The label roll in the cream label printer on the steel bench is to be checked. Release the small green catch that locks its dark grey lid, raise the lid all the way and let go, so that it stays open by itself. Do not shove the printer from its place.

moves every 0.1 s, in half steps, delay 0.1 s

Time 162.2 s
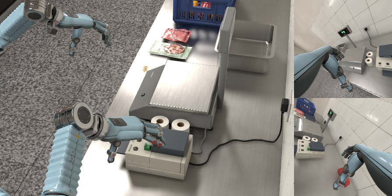C538 R491726490500600500586500551108t516523626i525655627m507655627r489656622l472656603e446706400 L451715605500600500414500449108t516477626i525345627m506345627r489344622l472344603e365717608

hold
Ri499500500m500498500
Ri497500500m499478502r500488503l500497502
Ri494500500m498444491r499453501l502470515
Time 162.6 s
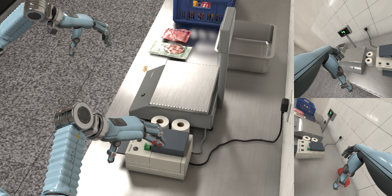C538 R491725490500600500586500551108t516523626i524655627m507654627r489656623l472656603e446706400 L451715605500600500414500449108t516477626i525345627m506345627r489344622l472344603e365717608

Ri493500500m500427472r500421478l507428508
Ri494500500m502438455r501423450l509412473
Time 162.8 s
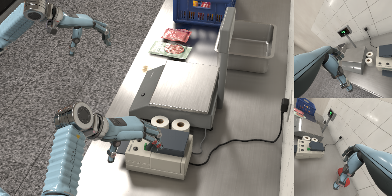C538 R491725490500600500586500551097t516523626i521655627m505616625r488626626l473639613e446706400 L451715605500600500414500449108t516477626i525345627m506345627r489344622l472344603e365717608

Rr501454452l505438449
Rr502485471l502475456
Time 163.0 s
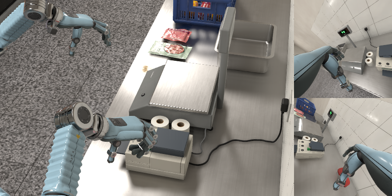C538 R491725490500600500586500551075t516522626i516655627m507572588r489566582l479564587e446706400 L451715605500600500414500449108t516477626i525345627m506345627r489344622l472344603e365717608

Rt500499500m500497493r501498495l501496480
Rr501499497l502500496
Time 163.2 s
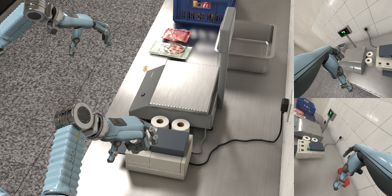C538 R491725490500600500586500551073t516523627i516655627m507569584r490564575l479561570e446706400 L451715605500600500414500449108t516477626i525345627m506345627r489344622l472344603e365717608

Rt500500499l502500497
Rt500501500l501500497
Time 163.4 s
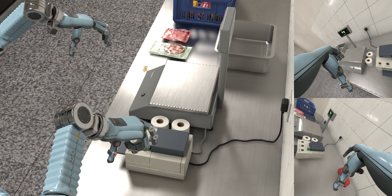C538 R491725490500600500586500551074t516521626i516655627m507569581r490563574l479560568e446706400 L451715605500600500414500449108t516477626i525345627m506345627r489344622l472344603e365717608

Rr500500498
Rl501500498
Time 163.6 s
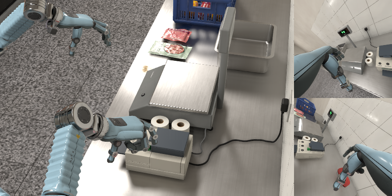C538 R491725490500600500586500551073t516523627i516655627m507569581r491563572l479560565e446706400 L451715605500600500414500449108t516477626i525345627m506345627r489344622l472344603e365717608

Rl501500498
hold
Rt500501500i500498500l501500498
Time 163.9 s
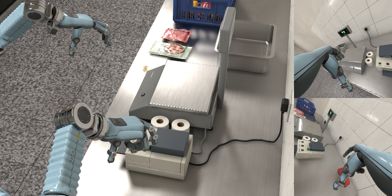C538 R491725490500600500586500551073t516523627i516655627m507569581r491563572l479560564e446706400 L451715605500600500414500449108t516477626i525345627m506345627r489344622l472344603e365717608

R495506516501502498500t500508501i500488500
R492514541501508496500t500510502i500488500
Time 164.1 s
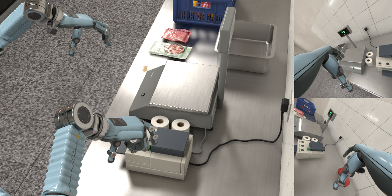C538 R491726491501600500586499551069t516525627i516652627m507569581r491563572l479560563e447707401 L451715605500600500414500449108t516477626i525345627m506345627r489344622l472344603e365717608

R489524569500514493500t500510500i500488500
R486532591503516490500t500511500i500490500
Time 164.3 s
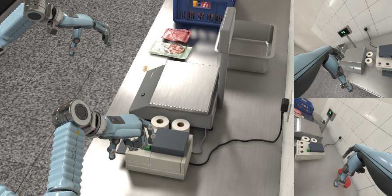C538 R490728496502600500588498547060t516530628i516644627m507569581r491563572l479560563e449708404 L451715605500600500414500449108t516477626i525345627m506345627r489344622l472344603e365717608

R483536601504516488500t500511499i500495500 L499500502
R482538603504518488500t500508500i500495500
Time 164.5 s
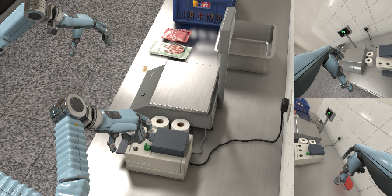C538 R489732507506600501591494542050t516537628i516638627m507569581r491563572l479560563e457713415 L451715605500600500414500448108t516477626i525345627m506345627r489344622l472344603e365717608

R483540601503518490500t500500501i500493501m500500499r500500498l501500499
R484544600503518490500t500498498i500498500m500501500r499500500l501500500
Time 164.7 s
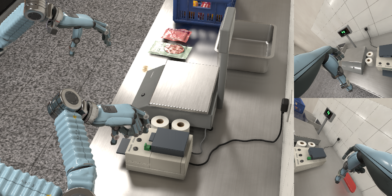C538 R487736518511599502593489535046t516540628i516636627m507569581r491563572l479560563e462719430 L451715605500600500414500448108t516477626i525345627m506345627r489344622l472344603e365717608

R485550595504516488500t500496499i500495501m500500499r500500499l501500500
R486554594504516488500t500507499i501485500m500500497r500500497l501500497
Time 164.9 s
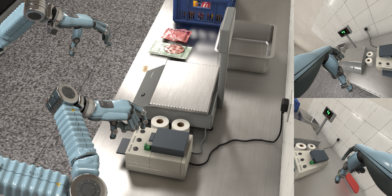C538 R486741529515599502595485528047t516538629i516633628m507569581r490563571l479560563e464724445 L451715605500600500414500448108t516477626i525345627m506345627r489344622l472344603e365717608

R491560590504518488500t500505500i500502500m500500501r500500501l501500500
R495568585504518488500t500506500i500495500m500500499r500500499l501500499e474532597
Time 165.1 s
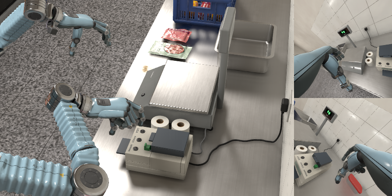C538 R485749542521598502596479520038t516542628i517624628m507569579r491563570l480560561e462730464 L451715605500600500414500449108t516477626i525345627m506345627r489344622l472344603e365717608

R498576578504518488500t500500499i499511499m500500502r500500502l500500502e467532585
R502584568504518488500i500506499e460536575
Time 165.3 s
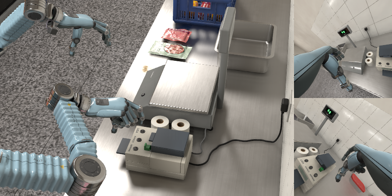C538 R484757551526597501596474513040t516543628i516628628m507570580r491563570l479560562e458734474 L451715605500600500414500449108t516477626i525345627m506345627r489344622l472344603e365717608

R505586551504516491500
R509580531503512492500
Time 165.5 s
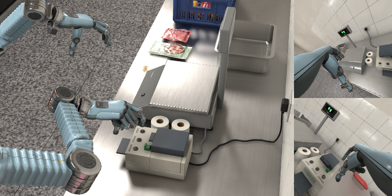C538 R485764557529596501595471508042t516543628i516634627m507570581r491563571l479560563e456736478 L451715605500600500414500449108t516477626i525345627m506345627r489344622l472344603e365717608

R512568514502510494500t500499500
R513552502502508497500l501500500
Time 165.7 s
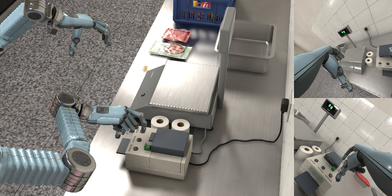C538 R486773560533595500595467502043t516543628i516635627m507570581r491563571l479560563e450741485 L451715605500600500414500449108t516477626i525345627m506345627r489344622l472344603e365717608

R510534497501504498500
R504516495501502498500
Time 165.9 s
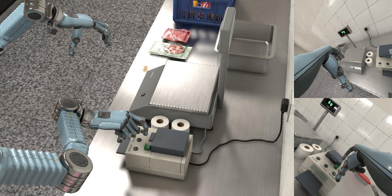C538 R487777560533594500594467500044t516542628i516635627m507569581r491563571l479560563e449742485 L451715605500600500414500449108t516477626i525345627m506345627r489344622l472344603e365717608

hold
hold
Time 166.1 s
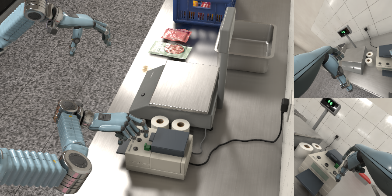C538 R487778560534594500594466500044t516542628i516635627m507569581r491563571l479560563e448743485 L451715605500600500414500449108t516477626i525345627m506345627r489344622l472344603e365717608

R501502498
R504522498
R508540496500500503500
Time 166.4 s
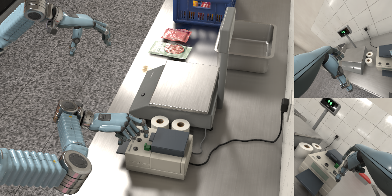C538 R487778560534594500594466500044t516542628i516635627m507569581r491563571l479560563e448743485 L451715605500600500414500449108t516477626i525345627m506345627r489344622l472344603e365717608

R508540496e495508496
R507532498500500500500
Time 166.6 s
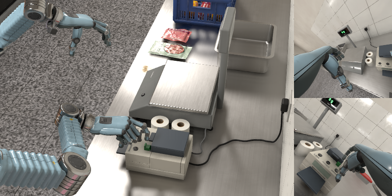C538 R488784559533594500594467499044t516542628i516635627m507569581r491563571l479560563e447745485 L451715605500600500414500449108t516477626i525345627m506345627r489344622l472344603e365717608

R503520500
R500512500
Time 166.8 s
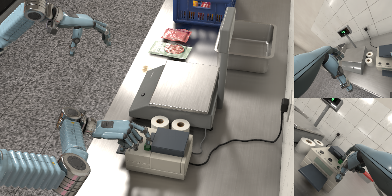C538 R489787559533594500594467499044t516542628i516635627m507569581r491563571l479560563e446746485 L451715605500600500414500449108t516477626i525345627m506345627r489344622l472344603e365717608

R498506499
hold
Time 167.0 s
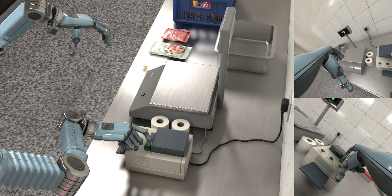C538 R489788559533594500594467499044t516542628i516635627m507569581r491563571l479560563e446746485 L451715605500600500414500449108t516477626i525345627m506345627r489344622l472344603e365717608

hold
hold
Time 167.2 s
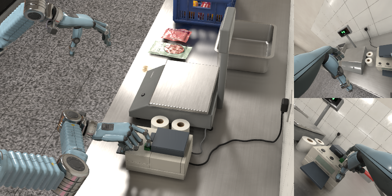C538 R489788559533594500594467500044t516542628i516636627m507569581r491563571l479560563e446746485 L451715605500600500414500449108t516477626i525345627m506345627r489344622l472344603e365717608

Rt500512500i500488500
R497500500
R494500501t500512500i500494501
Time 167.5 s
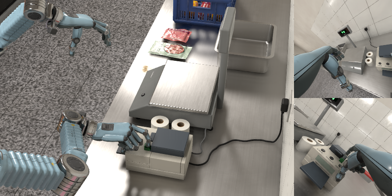C538 R489788559533594500594467500036t517548628i516633627m507570581r491563571l479560563e446746485 L451715605500600500414500449108t516477626i525345627m506345627r489344622l472344603e365717608

R494502501t499504500i501489501m500499498r500500498l501500498
R494502501t500510501i502477501m500499496r500500496l501500496
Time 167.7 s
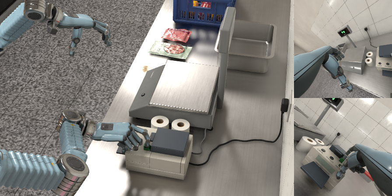C538 R488788559533594500594467500035t517551628i516634627m507570581r491563571l479560563e446746485 L451715605500600500414500449108t516477626i525345627m506345627r489344622l472344603e365717608

Rt500517500i503467498
Rm500499496r499500496l501500496
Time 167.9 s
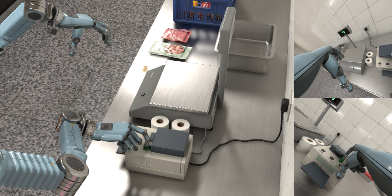C538 R488788560534594500594466499032t517552628i516631627m507570580r491563569l480560560e445746485 L451715605500600500414500449108t516477626i525345627m506345627r489344622l472344603e365717608

Rt500520498i503468496m501499496r499500496l501500496
Rt500520498
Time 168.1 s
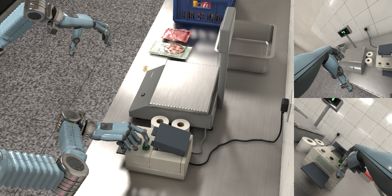C538 R488787560534594500594466499030t517553628i516629627m507569579r491562566l479561558e445746485 L451715605500600500414500449108t516477626i525345627m506345627r489344622l472344603e365717608

Rt500521498m501499496r500500496l501500497
Rt500515500i502476499m500499497r500500498l500500498
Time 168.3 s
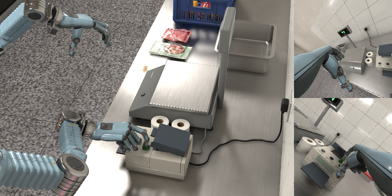C538 R488787560534594500594466499030t517553628i516629627m507570578r491562564l479561556e445746485 L451715605500600500414500449108t516477626i525345627m506345627r489344622l472344603e365717608

Rt500505500i501492500m500499499r500501500l501500500
Rt500498500i500501500m500499500r500500502l500500502
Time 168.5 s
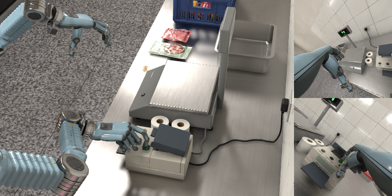C538 R488787560534594500594466499030t517553628i516629627m507570578r491562563l479561555e445746485 L451715605500600500414500449108t516477626i525345627m506345627r489344622l472344603e365717608

Rt500496500i500503500
Rt500495500i500503500
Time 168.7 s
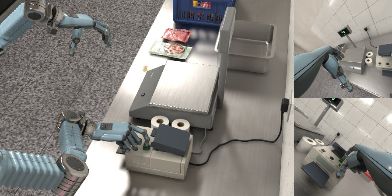C538 R488788559533594500594467499035t518551628i516635627m507569579r491562565l479561557e445746485 L451715605500600500414500449108t516477626i525345627m506345627r489344622l472344603e365717608

Rm500500499
R494498501
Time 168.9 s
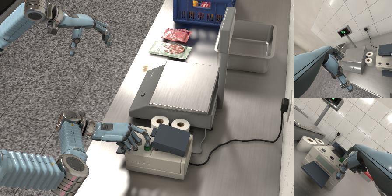C538 R488788559533594500594467499038t518549628i515637626m507569579r491562565l479561557e445746485 L451715605500600500414500449108t516477626i525345627m506345627r489344622l472344603e365717608

R492478501500498493500i501497501
R490456503501500486500i501496501
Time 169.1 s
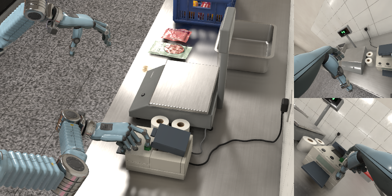C538 R488788559534594500594466499039t517548628i515637626m507569579r491562565l479561557e445746485 L451715605500600500414500449108t516477626i525345627m506345627r489344622l472344603e365717608

R501446506499500477500t499498500i500496501r500501501l501500501
R519450511500500473500i500499500m500500501r500500503l501500502
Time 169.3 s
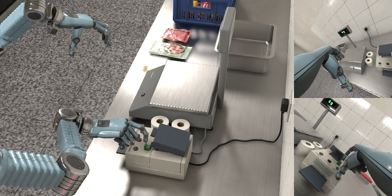C538 R487782560540592500592460500038t517548628i516634627m507569579r491562565l479561557e446745486 L451715605500600500414500449108t516477626i525345627m506345627r489344622l472344603e365717608

R540468520501500468500t499498500l501499504e501480526 L500500500
R556482529499500467500t499498500m500500502r499500503
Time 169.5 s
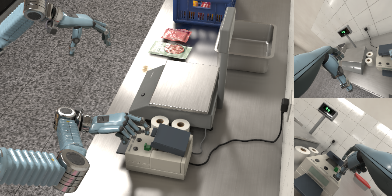C538 R492776562553585500585447500039t517546628i516633627m506569580r491562568l479561559e446743489 L451715605500600500414500449108t516477626i525345627m506345627r489344622l472344603e365717608

R564494532500500470500r499500503l501500502
R562500528502500474500l501501502
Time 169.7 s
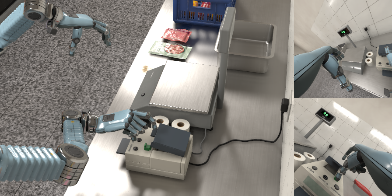C538 R498775565561580499580439500040t517545628i516633627m506569581r491562569l479560561e445742491 L451715605500600500414500449108t516477626i525345627m506345627r489344622l472344603e365717608

R553494516501498481500r500501502
R542484506500494493500
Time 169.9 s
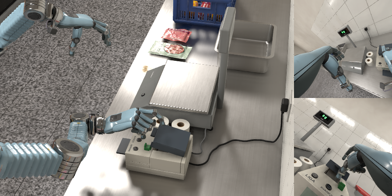C538 R505775568568574499574432500040t517545628i516633627m506569581r491562570l479560562e442741496 L451715605500600500414500449108t516477626i525345627m506345627r489344622l472344603e365717608

R537466497500494503500r500501501
R536446492501494508500
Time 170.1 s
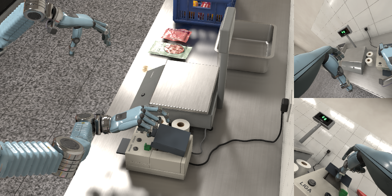C538 R509772568569573501573431501040t516545628i516633627m506569581r491563571l479561562e442740497 L451715605500600500414500449108t516477626i525345627m506345627r489344622l472344603e365717608

R543438489500494510500t500500499e549458467
R554438487499496512500e545454469
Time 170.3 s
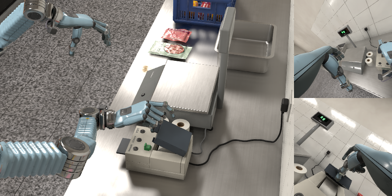C538 R514764567565576503576435503041t516544628i516633627m506569581r491563571l479561562e450734492 L451715605500600500414500449108t516477626i525345627m506345627r489344622l472344603e365717608

R562442486499496514500e540456470
R569448484499496514500t499500500e534458473
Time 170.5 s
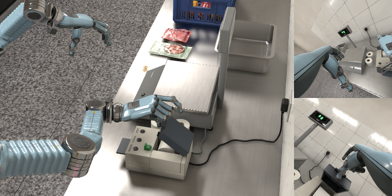C538 R521758566561579503579439504040t517545628i516633627m506569581r491563572l479561562e454730488 L451715605500600500414500449108t516477626i525345627m506345627r489344622l472344603e365717608

R576456481501496513500e528460476
R580466482501494513500
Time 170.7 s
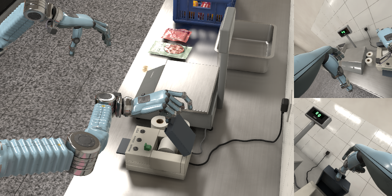C538 R527754565557582504582442505040t516545628i516633627m506569581r491563572l479561562e456727487 L451715605500600500414500449108t516477626i525345627m506345627r489344622l472344603e365717608

R577480482499494512500
R572492483500496510500
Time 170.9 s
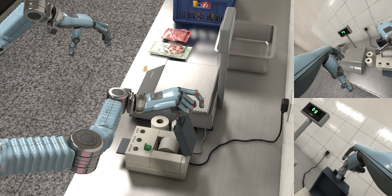C538 R536751563553585505584447507041t516544628i516633627m506569581r491563572l479561562e458723485 L451715605500600500414500449108t516477626i525345627m506345627r489344622l472344603e365717608

R562500483500498507500
R549504487500498507500
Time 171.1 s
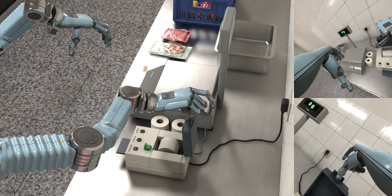C538 R544751561550587505586450508041t516544628i516633627m506569581r491563572l479561562e459721485 L451715605500600500414500449108t516477626i525345627m506345627r489344622l472344603e365717608

R536506492499500504500
R524506495500500503500
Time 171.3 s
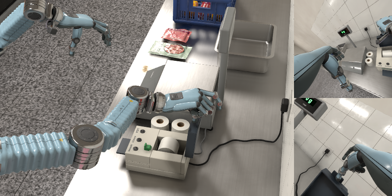C538 R549751559547588505588453509041t516544628i516633627m506569581r491563572l479561562e459720486 L451715605500600500414500449108t516477626i525345627m506345627r489344622l472344603e365717608

R510504497
hold
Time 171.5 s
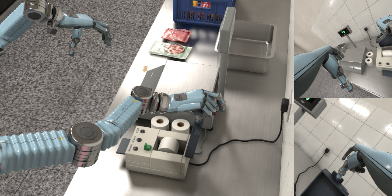C538 R551752559546588505588453509041t516544628i516633627m506569581r491563572l479561562e459719487 L451715605500600500414500449108t516477626i525345627m506345627r489344622l472344603e365717608

hold
R494484501t500494499i500506500
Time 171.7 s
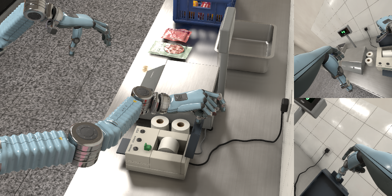C538 R551752559546588505588453509041t516544628i516633627m506569581r491563572l479561562e459719487 L451715605500600500414500449108t516477626i525345627m506345627r489344622l472344603e365717608

R487464501t500487500i500513500
R479450485499500504500t500488501
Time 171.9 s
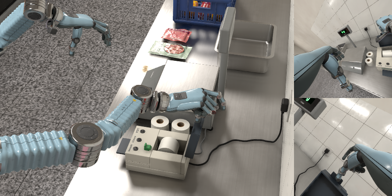C538 R550749559547588505588453509044t516542627i516636627m506569581r491563572l479561562e459719487 L451715605500600500414500449108t516477626i525345627m506345627r489344622l472344603e365717608

R470446466498500506500e530474442
R459452448500500507500t500496501e531476424
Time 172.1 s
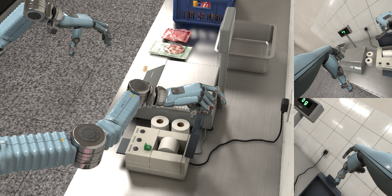C538 R546742556545589505589455509058t516533629i516646627m506569581r491563572l479561562e463715479 L451715605500600500414500449108t516477626i525345627m506345627r489344622l472344603e365717608

R448462435499500509500t500498500e525484414
R442472430499500509500e518488414
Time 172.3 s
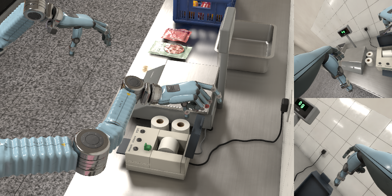C538 R542739551543590505590457509059t516532629i516646627m506569581r491563572l479561562e465714474 L451715605500600500414500449108t516477626i525345627m506345627r489344622l472344603e365717608

R442482430499502509500e512488419
R451490442499502509500e506494438
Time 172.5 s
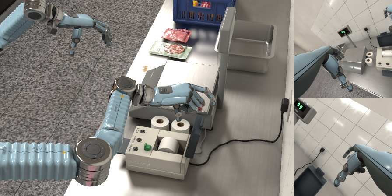C538 R534735541540591505591460509061t516531629i516646627m506569581r491563572l479561562e467712460 L451715605500600500414500449108t516477626i525345627m506345627r489344622l472344603e365717608

R466496458e502496457
R484498478499500504500e501498478 L500498500
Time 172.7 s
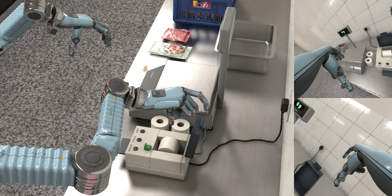C538 R531735538539592505592461509061t516531628i516646627m506569581r491563572l479561562e467712457 L451715605500600500414500449108t516477626i525345627m506345627r489344622l472344603e365717608

R493502492
hold
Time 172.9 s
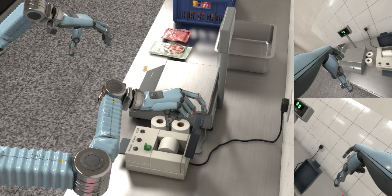C538 R529735536537593505592463509061t516531628i516646627m506569581r491563572l479561562e468712454 L451715605500600500414500449108t516477626i525345627m506345627r489344622l472344603e365717608

hold
hold
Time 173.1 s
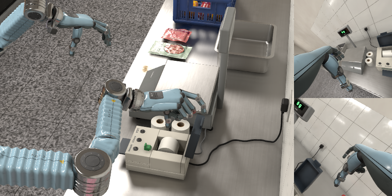C538 R529735536537593504592463509061t516531628i516646627m506569581r491563572l479561562e468712454 L451715605500600500414500449108t516477626i525345627m506345627r489344622l472344603e365717608

hold
R500500500
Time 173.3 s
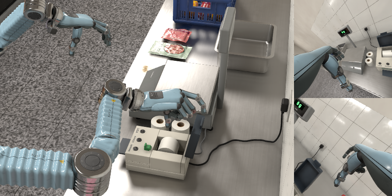C538 R529735536537593504592463509061t516531628i516646627m506569581r491563572l479561562e468712454 L451715605500600500414500449108t516477626i525345627m506345627r489344622l472344603e365717608

hold
hold
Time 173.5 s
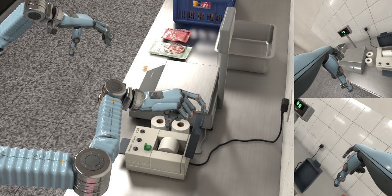C538 R529735536537593504592463509061t516531628i516646627m506569581r491563572l479561562e468712454 L451715605500600500414500449108t516477626i525345627m506345627r489344622l472344603e365717608

hold
hold
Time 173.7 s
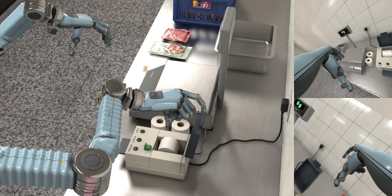C538 R529735536537593504592463509061t516531628i516646627m506569581r491563572l479561562e468712454 L451715605500600500414500449108t516477626i525345627m506345627r489344622l472344603e365717608

done
